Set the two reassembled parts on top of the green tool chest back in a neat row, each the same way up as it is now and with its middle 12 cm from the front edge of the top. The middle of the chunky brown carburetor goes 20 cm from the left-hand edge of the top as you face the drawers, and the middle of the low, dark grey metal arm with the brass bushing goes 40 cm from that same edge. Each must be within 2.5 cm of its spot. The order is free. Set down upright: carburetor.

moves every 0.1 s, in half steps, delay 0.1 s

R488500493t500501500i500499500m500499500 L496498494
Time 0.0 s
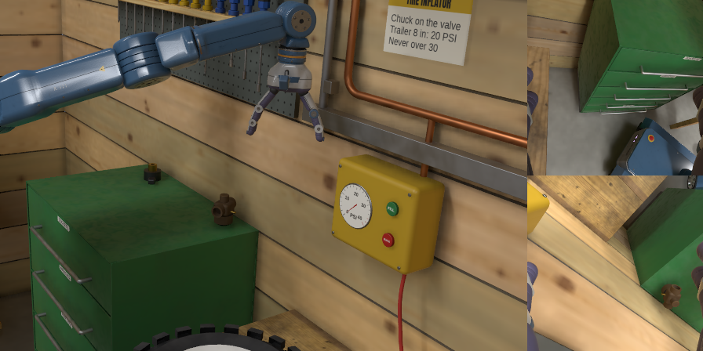C519 R513591593499600500401499517126t500425646i512574647m488574647e438555570 L253624728582555517539469413126t500575645i512426647m488426647e207546645

R490512488497498501500t500512500i500488500m500488500
R489534483494498504500
R490566477488496508500t500511499i500489499m500489499 L496496494
R491588467484494513500t500504500i500502500m500502500
R490602460482492514500t500506502i500495501m500495501 L498496493499498502500
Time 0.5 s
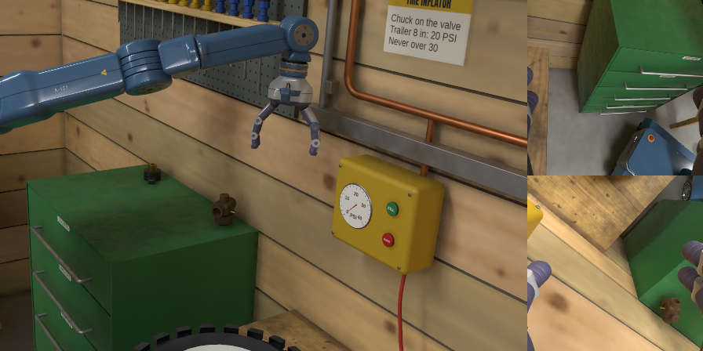C519 R513603589493599492401494514106t500438646i512561647m488561647e439561573 L252623728581555517539469413126t500575645i512426647m488426647e207546644

R490606453478492513500t500499500i500497500m500497500 L496498494
R485604449476492512500t500500499i500497499m500497499
R483596444475490510500t500501499i500498499m500498499
R482594442472486511500t500511501i500493501m500493501
R480590441470484510500t500524501i500482502m500482502
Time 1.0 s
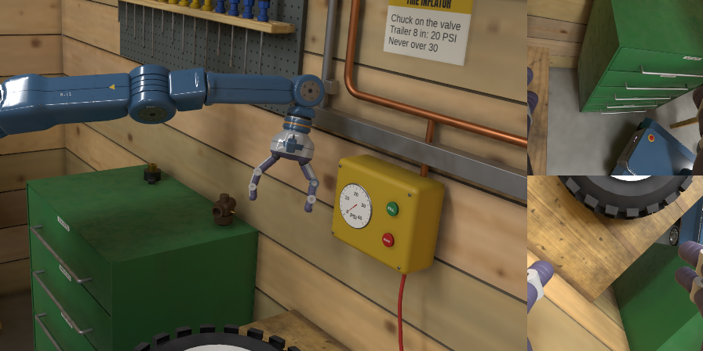C519 R512630576484594469401485508099t500441646i512558647m488558647e442575575 L252624728581556517540469414126t500575645i512426647m488426647e207546644

R478580446470480510500t500504501i500495501m500495501
R477570455472476511500t500493499i500505499m500505499
R474556467474474511500
R471546480474472511500
R469536497479470511500t500497499
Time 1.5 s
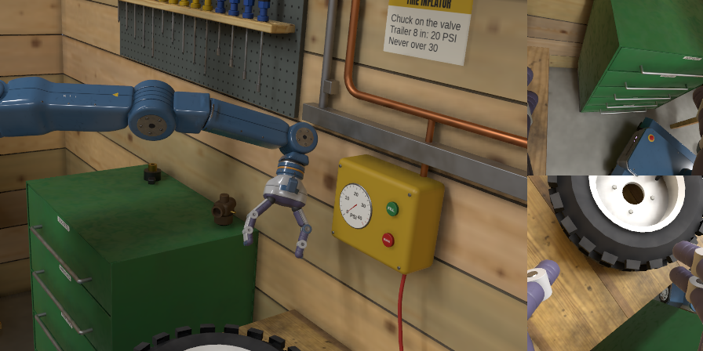C519 R509648566484580443404475492098t500442646i512557647m488557647e442581576 L252624728581556517540469414126t500575645i512426647m488426647e207546644

R467528507482468512500
R464520516484468513500
R463516524484468513500
R459510534486468514500
R457506539488468515500
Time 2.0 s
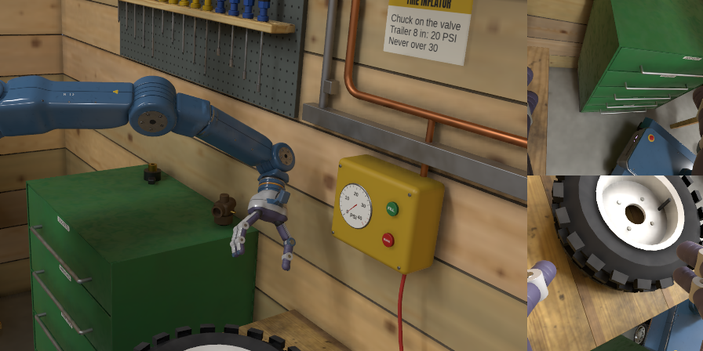C519 R503656573494569427413460470099t500441646i512558647m488558647e442578578 L252624728581556517540469414126t500575645i512426647m488426647e207546644

R455502545491466513500
R455500545491466513500
R454494547491466513500
R453490549491464513500
R453486550493464512500
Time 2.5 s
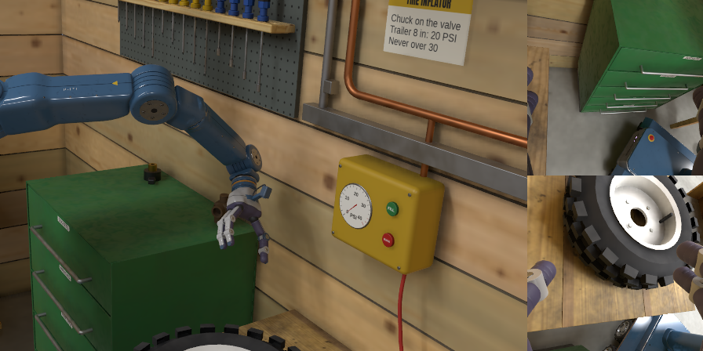C519 R493658589512562422433447448099t500441646i512558647m488558647e441572584 L252624728581556517540469414126t500575645i512426647m488426647e207546644

R453484549494464510500
R456480547495464509500
R459478546497464507500
R460476549497464507500
R464474548500464506500
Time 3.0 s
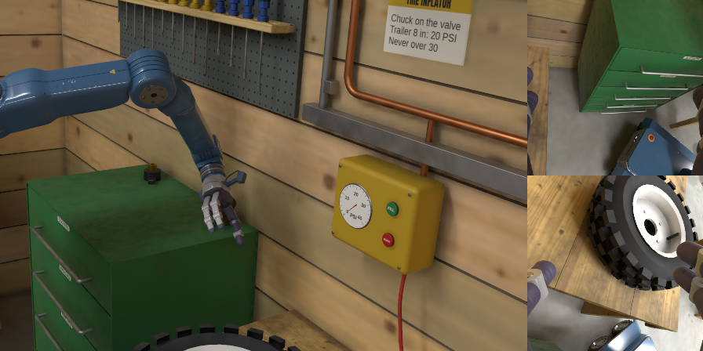C519 R483655606533560428458441431099t500441646i512558647m488558647e438565588 L252624728581556517540469414126t500575645i512426647m488426647e207546644

R467474547500464504500
R469472546503462503500
R472474545506462502500
R476476546508462501500
R481478544510464502500
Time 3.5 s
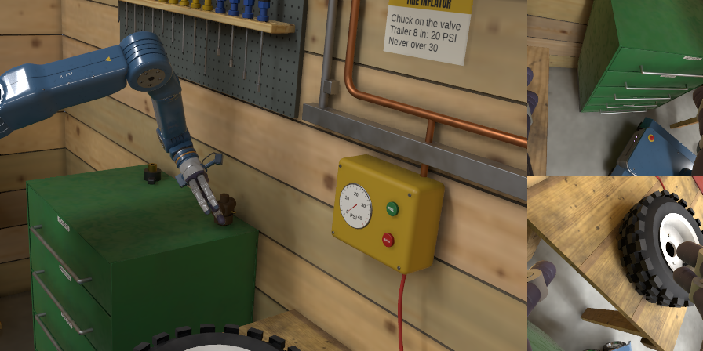C519 R475650622555564446486443419099t500441646i512558647m488558647e435557590 L252624728581556517540469414126t500575645i512426647m488426647e207546644

R483482545514466503500
R486484546516466502500
R489488550518466503500
R493492551520468503500
R497496552522468504500
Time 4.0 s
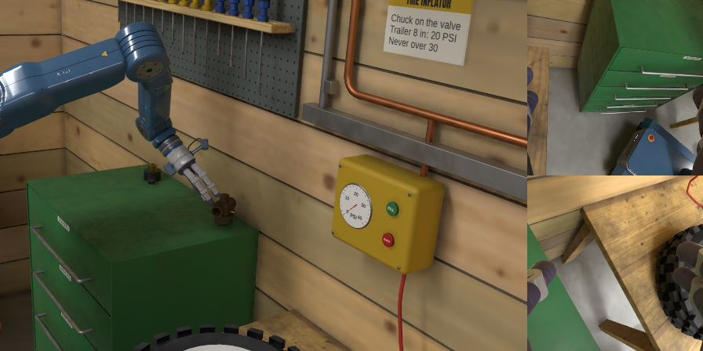C519 R471647639566571475514456411100t500441646i512558647m488558647e434553587 L252624728581556517540469414126t500575645i512426647m488426647e207546644

R500500551524470505500
R502504550525470507500
R507506550527472508500
R509508549527472508500
R514510546528474506500
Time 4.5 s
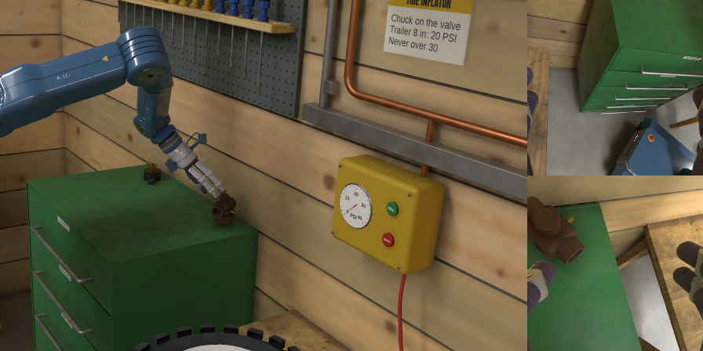C519 R471650657564576510540478411100t500441646i512558647m488558647e437556582 L252624728581556517540469414126t500575645i512426647m488426647e207546644

R518514541529474507500
R518514531525478507500
R519512518521482506500
R516506504514490503500
R510500491507496503500
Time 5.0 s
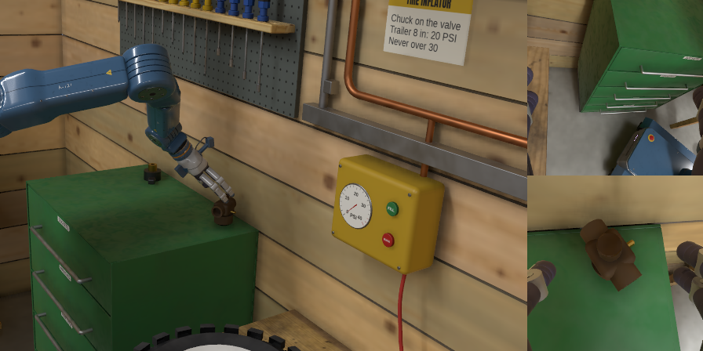C519 R474654669555575536556498417100t500441646i512558647m488558647e440563577 L252624728581556517540469414126t500575645i512426647m488426647e207546644

hold
hold
hold
R507492481
R507496481t500509500i500493500m500493500
R510510485499500497500t500514500i500488500m500488500
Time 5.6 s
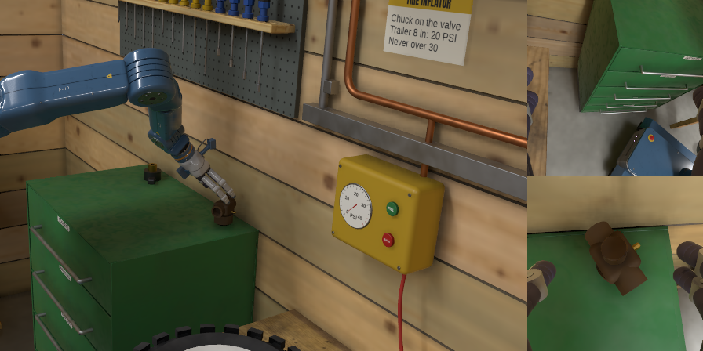C519 R474655670554575537557499418098t500442646i512557647m488557647e440564576 L252624728581556517540469414126t500575645i512426647m488426647e207546644

R513530488i500488500m500488500
R517552494500500500500i500488500m500488500
R520564499i500495500m500495500
R519558501t500502500i500495500m500495500
R515544501t500505500i500496500m500496500
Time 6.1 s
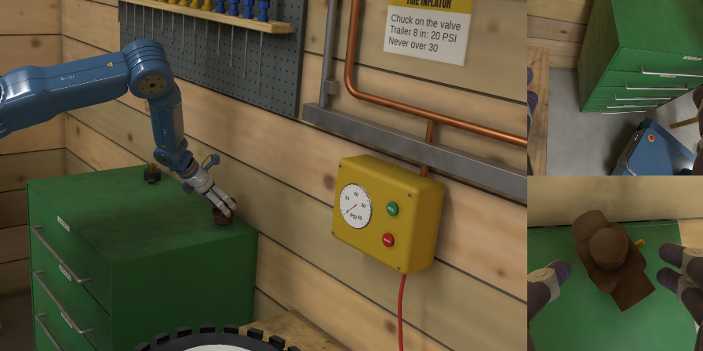C519 R478669672555575537557499418071t500455646i512543647m488543647e436562594 L252624728581556517540469414126t500575645i512426647m488426647e207546644

R511528498500500500500t500499500i500496500m500496500
R508516495t500512499i500486499m500486499
R505504491500500500500t500506500i500496500m500496500
R504498489t500518497i500488498m500488498
Rt500497500i500506500m500506500
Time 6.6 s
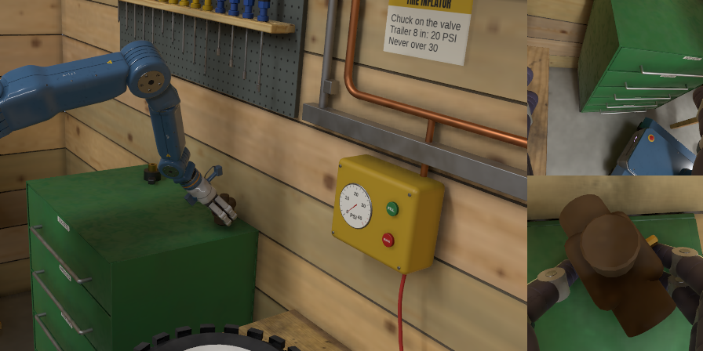C519 R479674673554575538558500418051t500465645i512533646m488533646e434564600 L252624728581556517540469414126t500575645i512426647m488426647e207546644

hold
Rt500492501i500508501m500508501
Rm500504500
R505494487t500499500i500501500m500501500
R506492485
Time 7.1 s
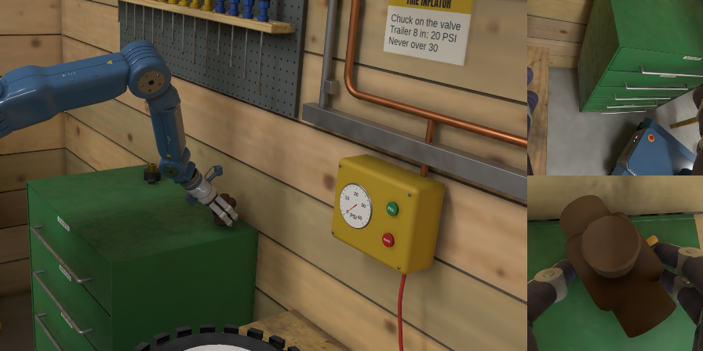C519 R479674673554575538558500418063t500459646i512539647m488539647e434564600 L252624728581556517540469414126t500575645i512426647m488426647e207546644

hold
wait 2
Rt500501500i500499500m500499500
Rt500505500i500495500m500495500
hold
Rt500505500i500495500m500495500
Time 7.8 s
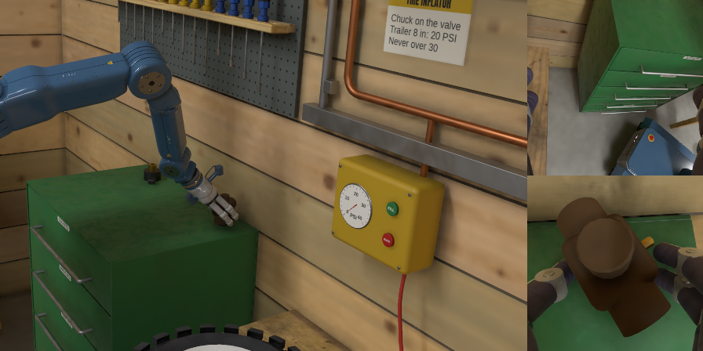C519 R480673672554575538558500418058t500462645i512537646m488537646e434564599 L252624728581556517540469414126t500575645i512426647m488426647e207546644

Rt500505500i500495500m500495500
Rt500499500i500495500m500495500
R502494488t500499500i500495500m500495500
Ri500495500m500495500
Ri500495500m500495500
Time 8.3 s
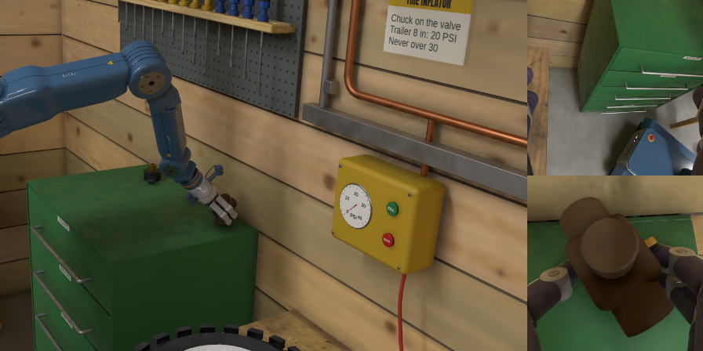C519 R479673672554575538558500418050t500464646i512530647m488531647e434564599 L252624728581556517540469414126t500575645i512426647m488426647e207546644

Ri500495500m500499500
Ri500499500
Rt500514497i500492498m500491498
Rt500526493i500483495m500482495
Rt500533489i500477492m500476492
Ri500477492
R495488492t500532489i500475492m500475492
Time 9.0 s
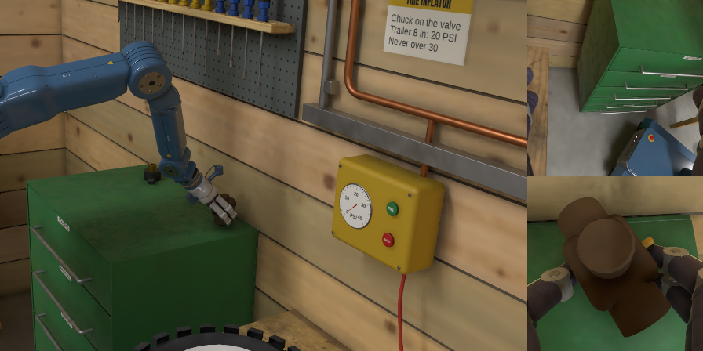C519 R479673672554575538558500418044t500466645i512527646m488528646e434564599 L252624728581556517540469414126t500575645i512426647m488426647e207546644

R480478497501498498500
R454472508501492498500
R429470518501486498500
R412474524501480498500
R404480527498474499500
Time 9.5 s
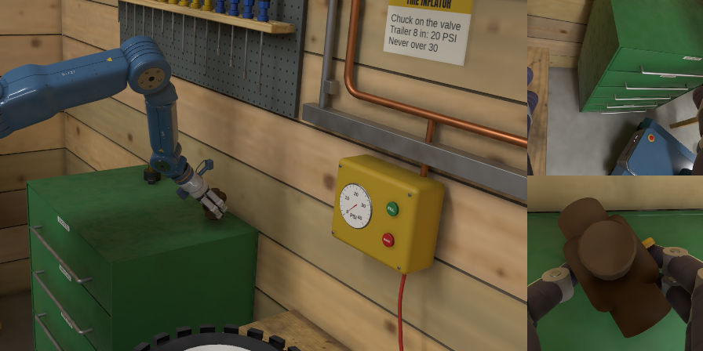C519 R468669677552574542563500423044t500466645i512526647m488528646e432559600 L252624728581556517540469414126t500575645i512426647m488426647e207546644

R401484528498470499500
R405488530500468500500
R403490529500466500500
R404490527500464500500
R403490529500464500500
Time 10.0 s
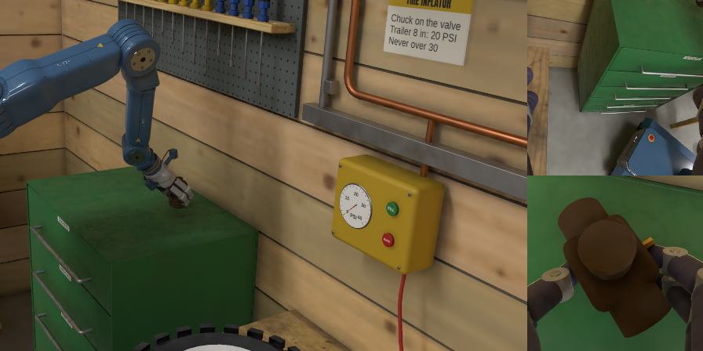C519 R441667687539574554582498443044t500466645i512526647m488528646e422551612 L252624728581556517540469414126t500575645i512426647m488426647e207546644

R404492532501462503500
R402494533501462503500
R404496532500462500500
R402496533500462500500
R402496533499464502500
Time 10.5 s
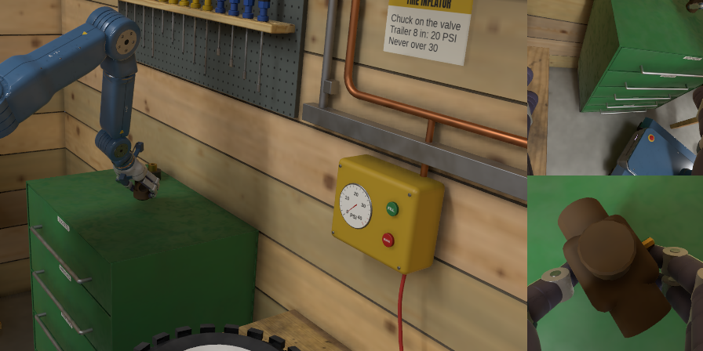C519 R416667696519575564596498473044t500466645i512526647m488528646e407547625 L252624728581556517540469414126t500575645i512426647m488426647e207546644

R399496534501464503500
R402498533502468501500
R401500535502470501500
R405502534502474501500
R416504528501480503500
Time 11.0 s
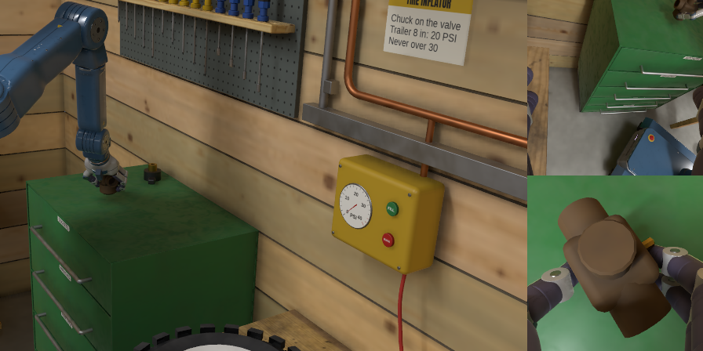C519 R389668706500575566600498502044t500466645i512526647m488528646e385547637 L252624728581556517540469414126t500575645i512426647m488426647e207546644

R439508519501488503500
R462506509
R484500502502496501500
hold
hold
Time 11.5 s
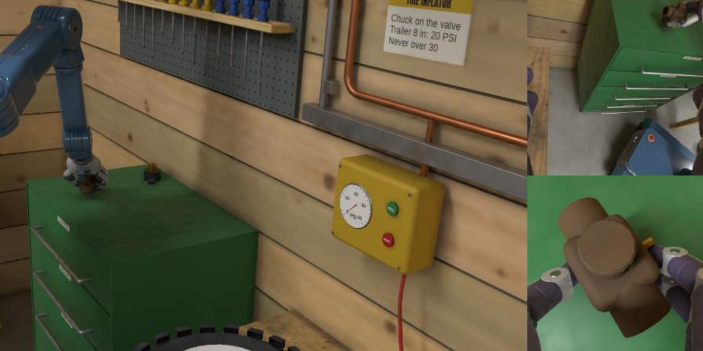C519 R378670711495575566600498510044t500466645i512526647m488528646e376549640 L252624728581556517540469414126t500575645i512426647m488426647e207546644

hold
hold
hold
R495496496
hold
R498496495
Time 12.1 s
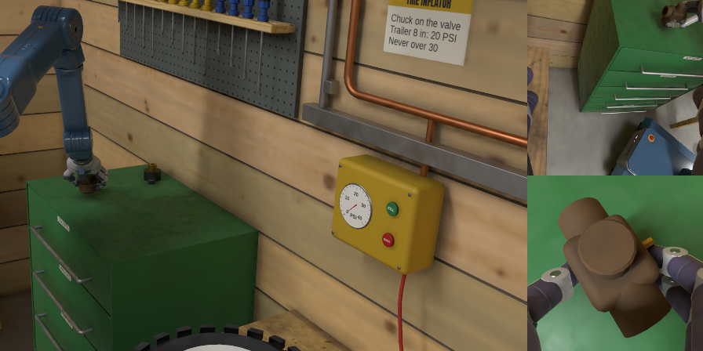C519 R378670711494575566599499510044t500466645i512526647m488528646e376549640 L252624728581556517540469414126t500575645i512426647m488426647e207546644

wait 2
R495506496
R493514497
R493514495
R495508496
R498504495
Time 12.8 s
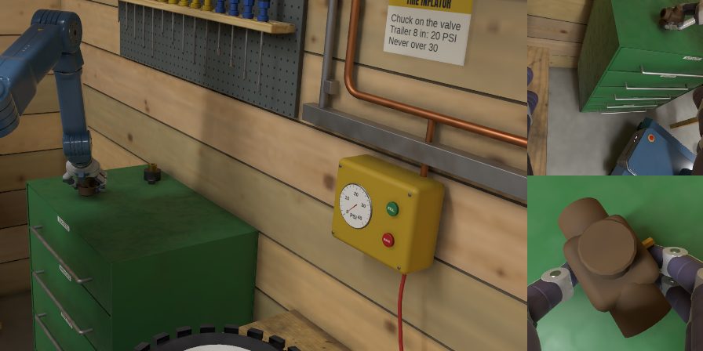C519 R377673711494575566599499510044t500466645i512526647m488528646e375552642 L252624728581556517540469414126t500575645i512426647m488426647e207546644

hold
R498498493
hold
R498500495t500524494i500481494m500481495
R498498495t500508499i500493499m500493499
Rt500499500i500501500m500501500
R498496495t500497500i500503500m500503500
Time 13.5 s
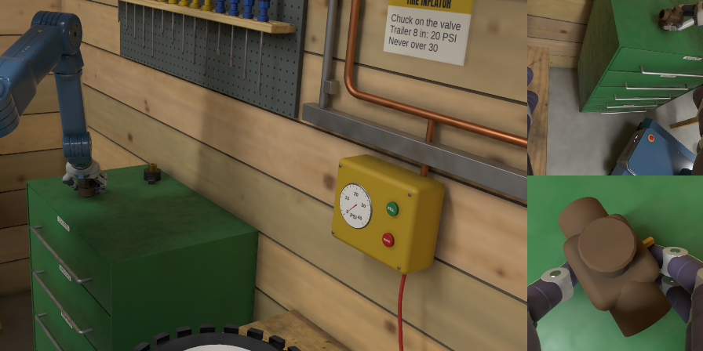C519 R377673711494575566599499510045t500465645i512527647m488528647e375552642 L252624728581556517540469414126t500575645i512426647m488426647e207546644

Rt500496500i500505500m500505500
Rt500483500i500522499m500520500
Rt500478500i500524500m500523500
Rt500486500i500519500m500518500
Rt500495500
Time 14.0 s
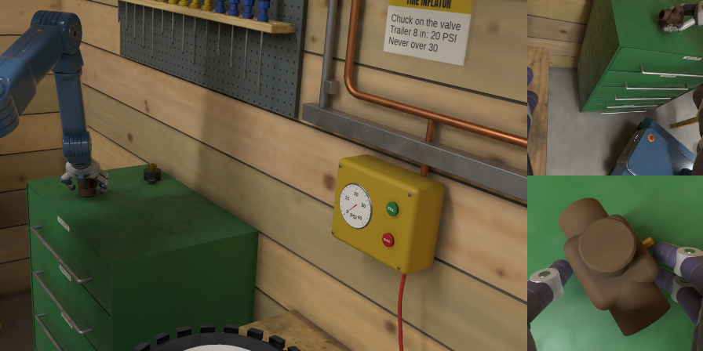C519 R377673711494575566599499510083t500447646i512547647m488547647e375551642 L252624728581556517540469414126t500575645i512426647m488426647e207546644

R498496495t500499500i500504500m500504500
R499480487t500495500i500508500m500508500
R502462479
R515436482502502501500
R531422493502504501500t500498500i500502499
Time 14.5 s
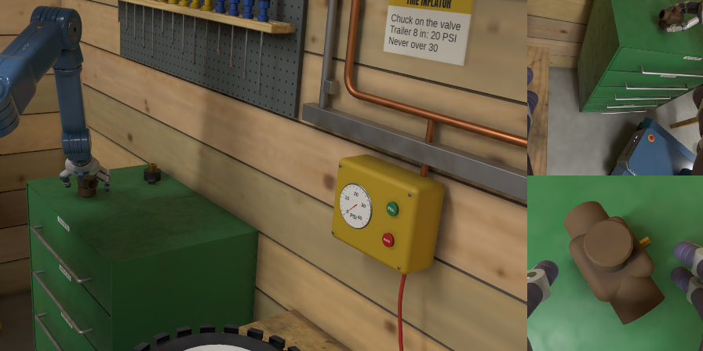C519 R377669709494575566599499510098t500442646i512557647m488557647e376548640 L252624728581556517540469414126t500575645i512426647m488426647e207546644

R549432523506514500500
R565456553511524500500
R571476572513530501500
R567490577515534499500
R566496579518538498500
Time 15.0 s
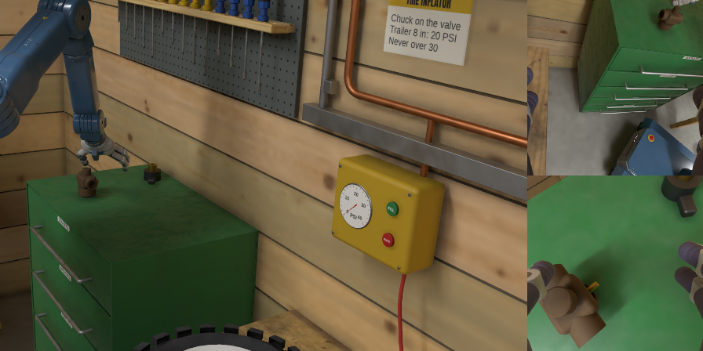C519 R393655721506570572600499492102t500440646i512559646m488559647e383543636 L252624728581556517540469414126t500575645i512426647m488426647e207546644

R563500576519538496500
R562506573515534495500
R563514571513532494500
R549520557510524495500
R531524536506516496500
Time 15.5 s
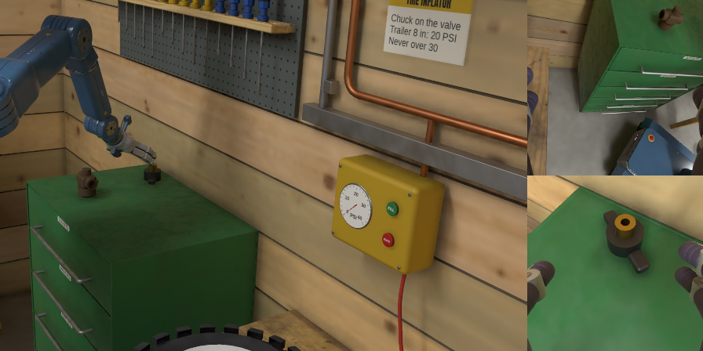C519 R410657742531560574592500462102t500440646i512559646m488559647e381560644 L252624728581556517540469414126t500575645i512426647m488426647e207546644

R517516513503508497500
hold
hold
hold
R506510496t500506500i500495500m500496500
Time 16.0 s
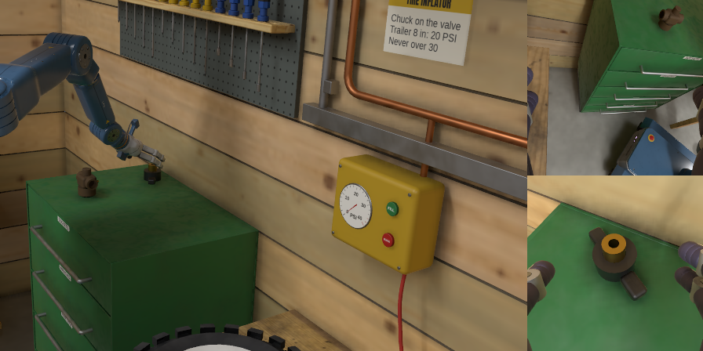C519 R413660746535558574591499458102t500440646i512559646m488559647e380564645 L252624728581556517540469414126t500575645i512426647m488426647e207546644

R511524504t500513500i500488500m500489500
R517542511i500487500
R520550514498502499500i500487500m500489500
R516548508t500504500i500495500m500489500
R509536499497502501500t500503500i500495500m500496500
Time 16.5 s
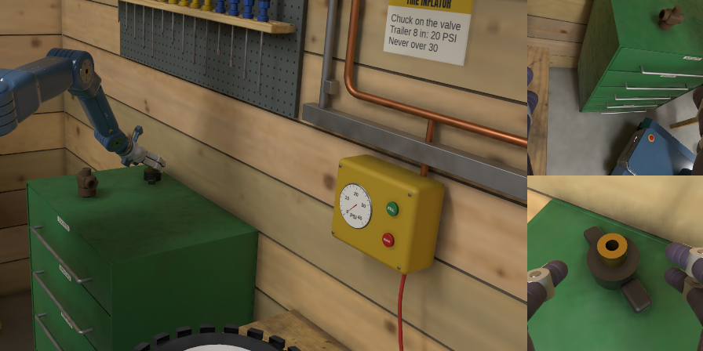C519 R416669753536559573590499457077t500452646i512545646m488547647e381581647 L252624728581556517540469414126t500575645i512426647m488426647e207546644

R504522489497502501500t500505500i500496500m500496500
R499512480497500501500t500498500i500497500m500498500
R494500472t500509500i500489500m500489499
R494494466500498500500t500501500i500499500m500499500
Rt500514498i500491499m500491499
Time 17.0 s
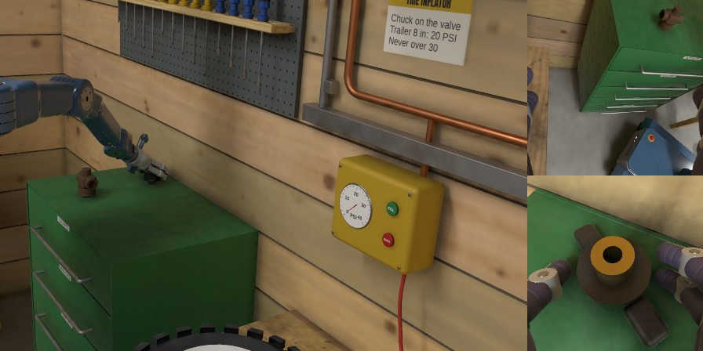C519 R418675758535561571590499456069t500455646i512540646m488541647e381591647 L252624728581556517540469414126t500575645i512426647m488426647e207546644

Rt500500499i500503500m500502500
Rt500505500i500495500m500495500
Rt500500501i500496501m500495501
Rt500500501i500495500m500495500
Rt500499500i500495500m500495500
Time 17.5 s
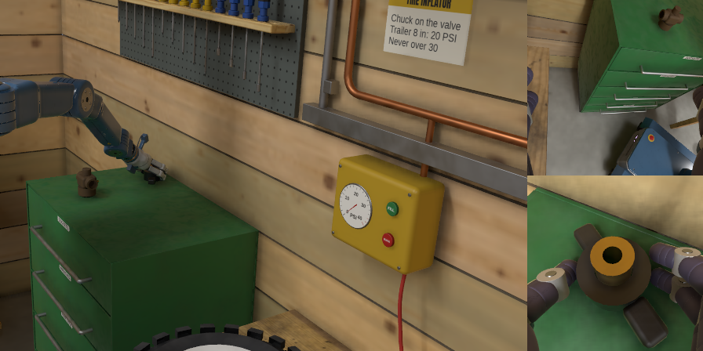C519 R418675758535561571590498457054t500463645i512533647m488535647e381591647 L252624728581556517540469414126t500575645i512426647m488426647e207546644

Ri500495500m500495500
Ri500495500m500495500
Ri500501500m500495500
Ri500501500m500495500
Rt500507499i500495499m500495499
Rt500519496i500485496m500486496
Rt500530491i500476493m500477493
Rt500531490i500475492m500475492
R490490460502502501500t500531490i500474492m500474493
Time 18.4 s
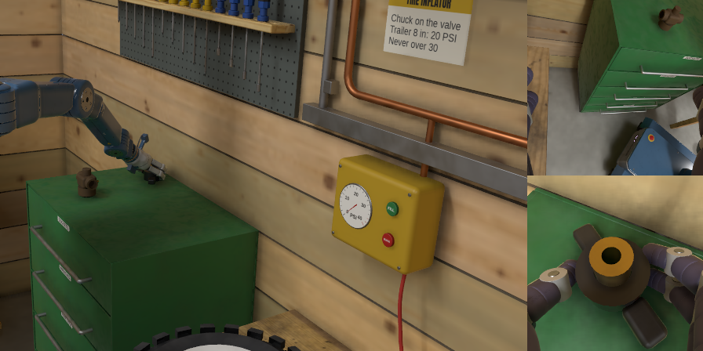C519 R418675758535561571590498457048t500465645i512529646m488531646e381591647 L252624728581556517540469414126t500575645i512426647m488426647e207546644

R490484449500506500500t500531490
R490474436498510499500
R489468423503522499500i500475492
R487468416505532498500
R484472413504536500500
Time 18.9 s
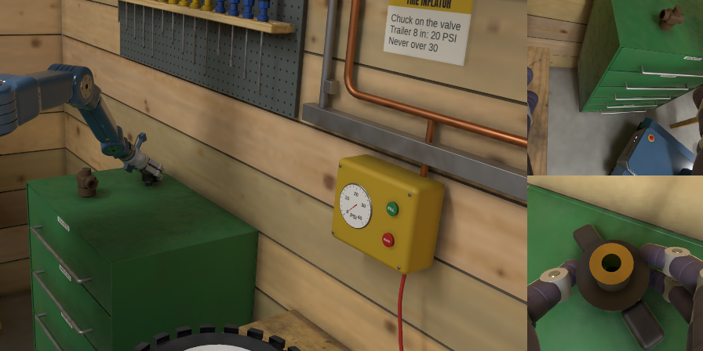C519 R417672750543561567585498447046t500465645i512527646m488530647e378578648 L252624728581556517540469414126t500575645i512426647m488426647e207546644

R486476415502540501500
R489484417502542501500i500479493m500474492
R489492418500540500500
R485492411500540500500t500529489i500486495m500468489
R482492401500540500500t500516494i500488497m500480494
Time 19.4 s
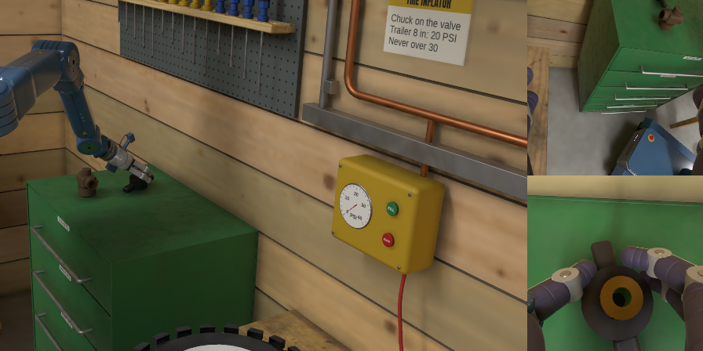C519 R414669731562560550563500422002t500491638i512507640m488512642e369567647 L252624728581556517540469414126t500575645i512426647m488426647e207546644

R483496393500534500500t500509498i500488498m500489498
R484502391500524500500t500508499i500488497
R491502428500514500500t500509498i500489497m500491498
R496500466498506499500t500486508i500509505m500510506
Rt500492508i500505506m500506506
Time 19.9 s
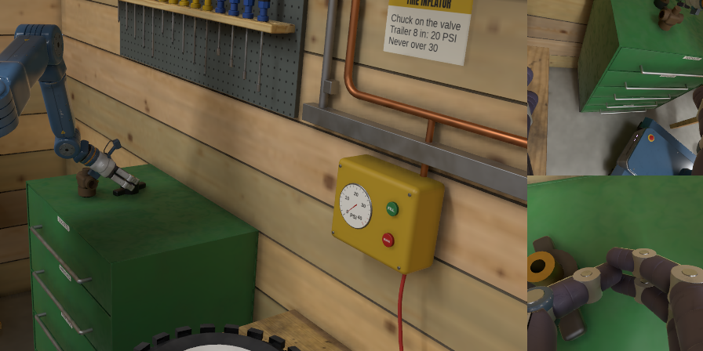C519 R411668709571560537545501411000t500497638i512501642m488503641e363560646 L252624728581556517540469414126t500575645i512426647m488426647e207546644

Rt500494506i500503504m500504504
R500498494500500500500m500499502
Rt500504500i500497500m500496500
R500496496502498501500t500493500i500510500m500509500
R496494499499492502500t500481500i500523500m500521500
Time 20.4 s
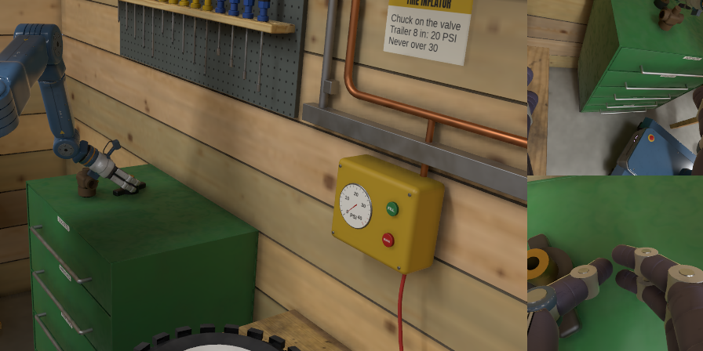C519 R411668709571560536546500411000t500490645i512505647m488506646e363560646 L252624728581556517540469414126t500575645i512426647m488426647e207546644

R494490500499486504500t500471501i500529501m500528501
R489484502496478505500t500464500i500535501m500533501
R486478503495470507500t500471500i500531500m500530500
R485474505495466507500
R484474507495464507500t500489499m500512499
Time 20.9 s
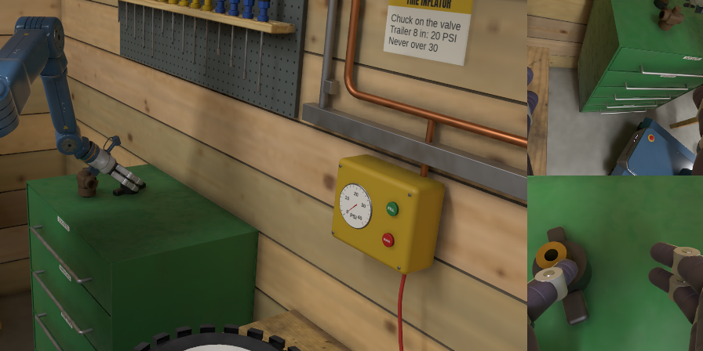C519 R408665711562564545559500419069t500456646i512542648m488541648e365554644 L252624728581556517540469414126t500575645i512426647m488426647e207546644

R483476506493464506500t500496499
R483476506493462508500t500499500
R484478507492464505500
R486482508492468505500
R492490505494474504500
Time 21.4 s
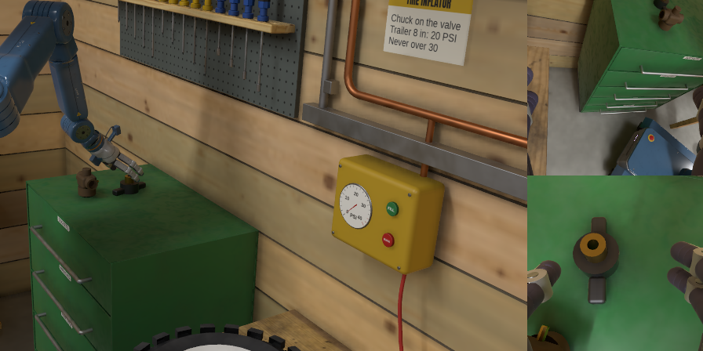C519 R403659715539571559583499445090t500445646i512553647m488553647e373544638 L252624728581556517540469414126t500575645i512426647m488426647e207546644

R497498503497482503500 L496498494
R499502497497492501500
hold
hold
R500502494t500503500m500499500
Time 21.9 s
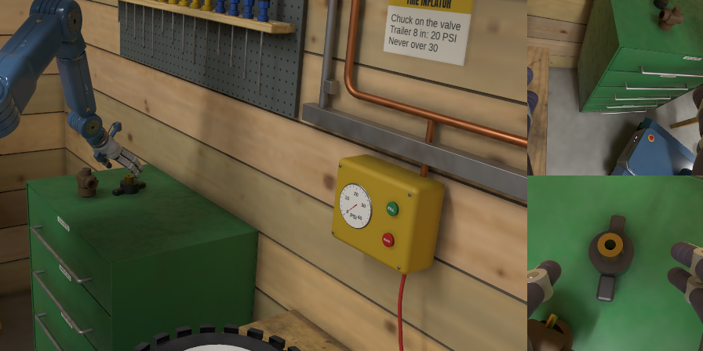C519 R402659717531573560589500454090t500446646i512553647m488553647e376544638 L252624728581556517540469414126t500575645i512426647m488426647e207546644

R503512499t500513500i500489500m500489500
R506528507
R511546517501504498500i500489500m500489500
R513558522t500498500i500499500m500499500
R512554518t500508499i500493499m500492499
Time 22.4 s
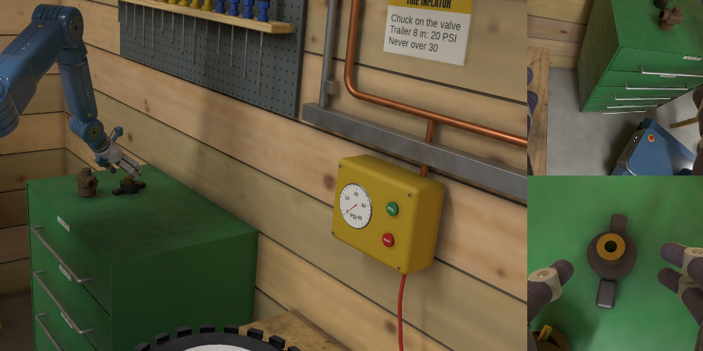C519 R403666720532573560588499453068t500458646i512542647m488542647e377553642 L252624728581556517540469414126t500575645i512426647m488426647e207546644

R511542511t500497500i500498500m500498500
R507528503t500502500
R505516498t500499500
R504508495
R503502493500502500500
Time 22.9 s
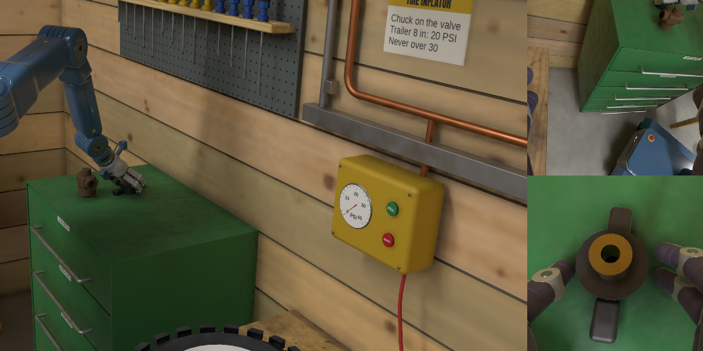C519 R405675725533573560588499453065t500458646i512540647m488540647e378561645 L252624728581556517540469414126t500575645i512426647m488426647e207546644

hold
hold
Rt500505500i500495500m500495500
hold
Rt500505500i500495500
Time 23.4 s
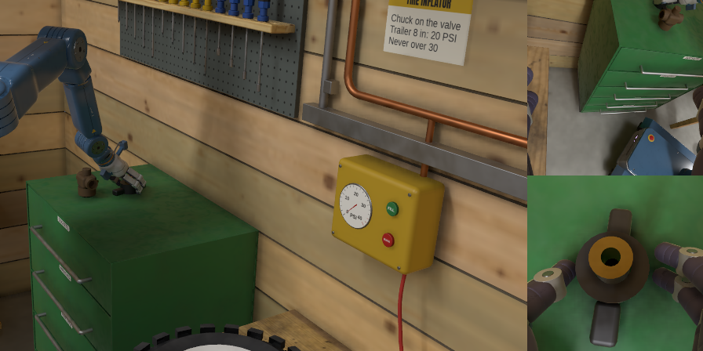C519 R405675725533573560588499452060t500462646i512538647m488539647e378561645 L252624728581556517540469414126t500575645i512426647m488426647e207546644

Rt500505500i500495500m500495500
Rt500499500i500495500m500495500
Rt500499500i500495500m500495500
Rt500499500i500494500m500495500
Ri500494500m500495500
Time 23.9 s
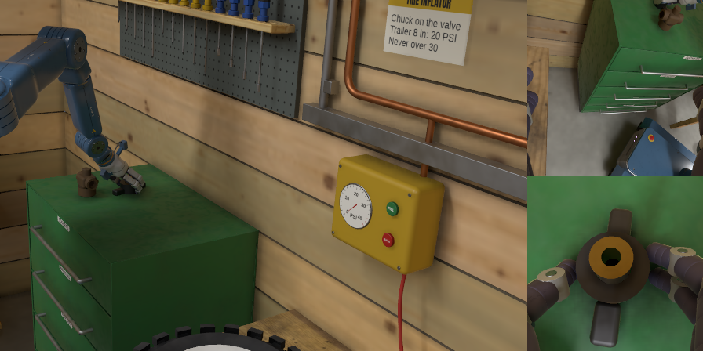C519 R405675725533573560588499452055t500462646i512532647m488536647e378561645 L252624728581556517540469414126t500575645i512426647m488426647e207546644

Ri500499500m500495500
Rt500506499i500495498
Rt500519496i500486496m500488497
Rt500530491i500477493m500479495
R502500488t500532490i500474492m500478494
R510488480t500532489i500472491m500478494
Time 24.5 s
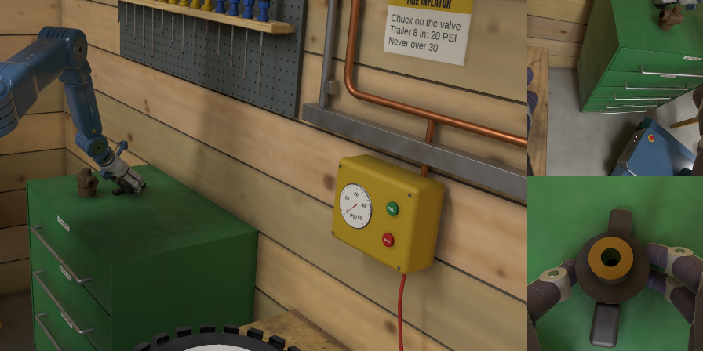C519 R405675725533573560588499452048t500465645i512530647m488531646e378561645 L252624728581556517540469414126t500575645i512426647m488426647e207546644

R519476469500502500500
R533466448501506498500
R541464426503510499500
R538470407503514499500
R533478399500516500500
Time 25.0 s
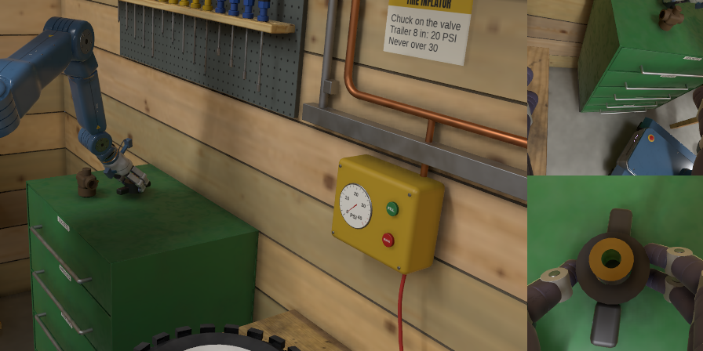C519 R412669714535573559586500448048t500465645i512529646m488530646e386551639 L252624728581556517540469414126t500575645i512426647m488426647e207546644

R519488396500516500500
R507492393501518498500
R492494394499518497500
R478496395498518499500
R465502401498516499500
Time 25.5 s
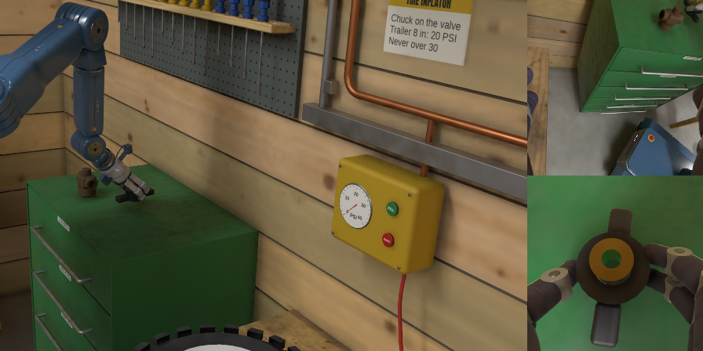C519 R414668688543573553577501437048t500465645i512529646m488530646e391545633 L252624728581556517540469414126t500575645i512426647m488426647e207546644

R459506411499514497500
R463512434499510497500
R472514457
R483510476500502500500
hold
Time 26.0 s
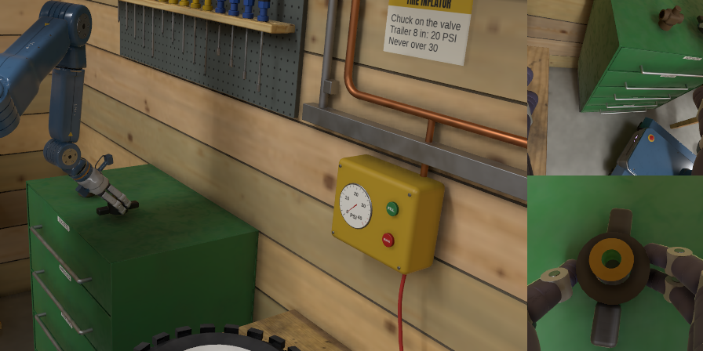C519 R405671671548573549572500430048t500465645i512529646m488531646e380547638 L252624728581556517540469414126t500575645i512426647m488426647e207546644

R500498494
hold
hold
hold
R500504494
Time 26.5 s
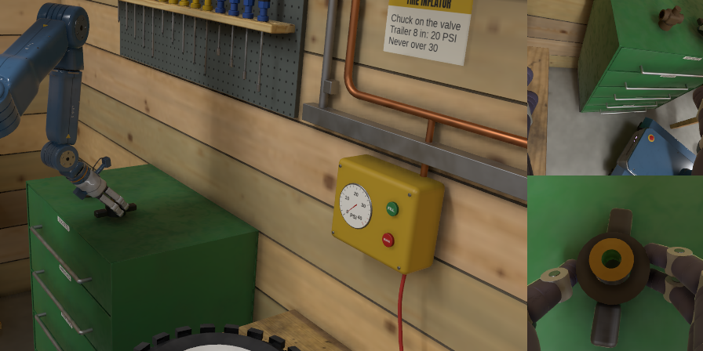C519 R405671671548573549571500430048t500465645i512529646m488530646e380547639 L252624728581556517540469414126t500575645i512426647m488426647e207546644

R500512494
R500514494
R500510494
R498504493
hold
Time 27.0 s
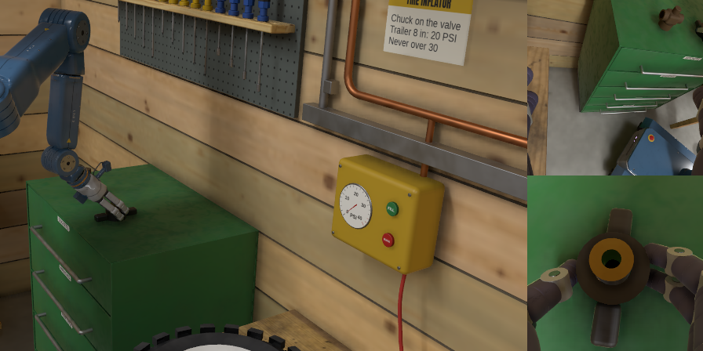C519 R405675671548573549571500430048t500465645i512529646m488531646e380550640 L252624728581556517540469414126t500575645i512426647m488426647e207546644

hold
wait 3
R500498496t500517496i500486497m500489498
R500496496t500499500i500499500m500499500
Rt500498500i500502500m500502500
R502494494t500496500i500504500m500504500
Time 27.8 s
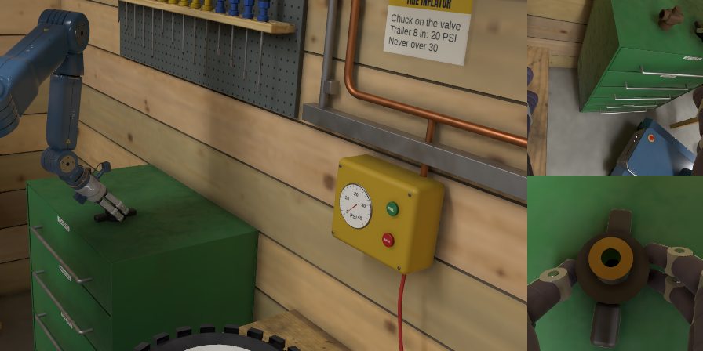C519 R405674671548573549571500430051t500463645i512531647m488532646e380550640 L252624728581556517540469414126t500575645i512426647m488426647e207546644

Rt500491500i500514500m500512500
R500498496t500480499i500522499m500520500
Rt500483500i500518499
Rt500492500i500511499m500511500
Ri500504500
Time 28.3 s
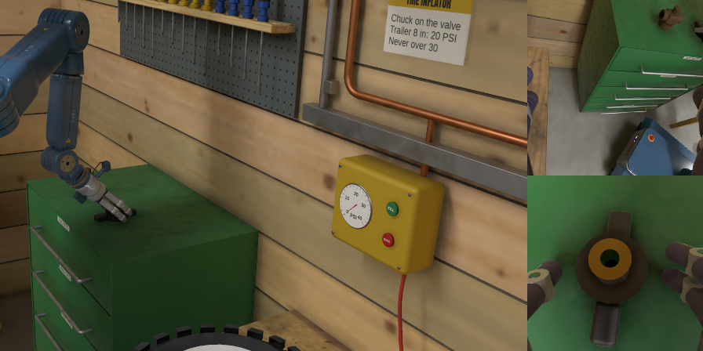C519 R405674671548573549571500430089t500445645i512551646m488551646e380550640 L252624728581556517540469414126t500575645i512426647m488426647e207546644

hold
R502500494
hold
R502500494
hold
hold
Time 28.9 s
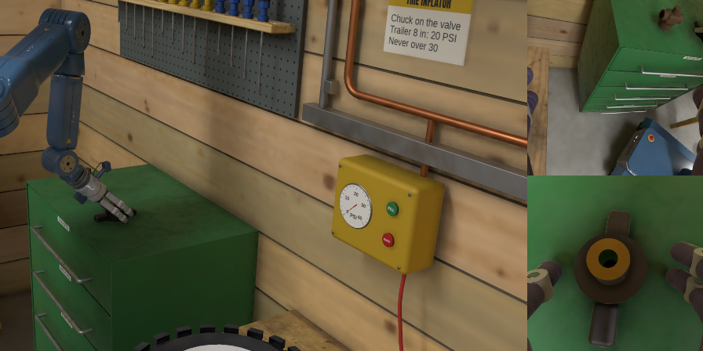C519 R406674671548573549571500430088t500447645i512552647m488552646e381550640 L252624728581556517540469414126t500575645i512426647m488426647e207546644

hold
R498478493t500494500i500506500m500506500
R494456487
R489426483i500505500
R486404480
R485392479
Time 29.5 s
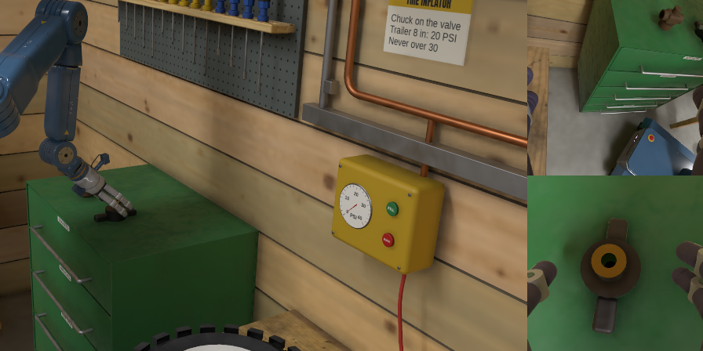C519 R404663669548573549571500430099t500441645i512558647m488557646e377536632 L252624728581556517540469414126t500575645i512426647m488426647e207546644

R486396482m500501500
R491416486
R494440489
R497470492
hold
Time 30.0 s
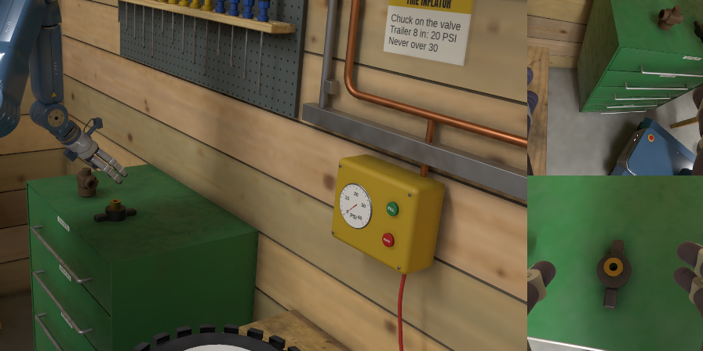C519 R401642665548573549572500430100t500441645i512558647m488558647e369519617 L252624728581556517540469414126t500575645i512426647m488426647e207546644

hold
hold
hold
hold
hold
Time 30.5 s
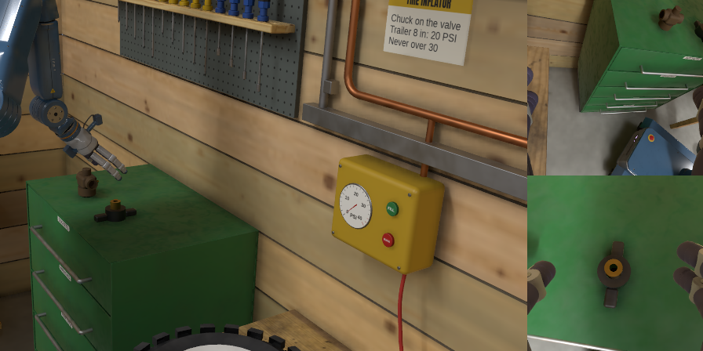C519 R401641666548573549571500430100t500441645i512558647m488558647e369519617 L252624728581556517540469414126t500575645i512426647m488426647e207546644

hold
hold
hold
hold
hold
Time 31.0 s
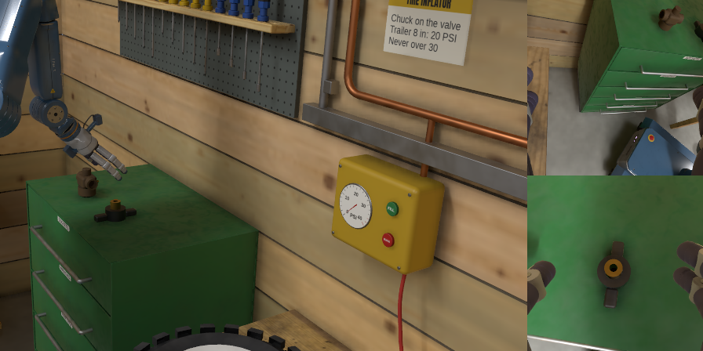C519 R401641666548573549571500430100t500441645i512558647m488558647e369519617 L252624728581556517540469414126t500575645i512426647m488426647e207546644

done
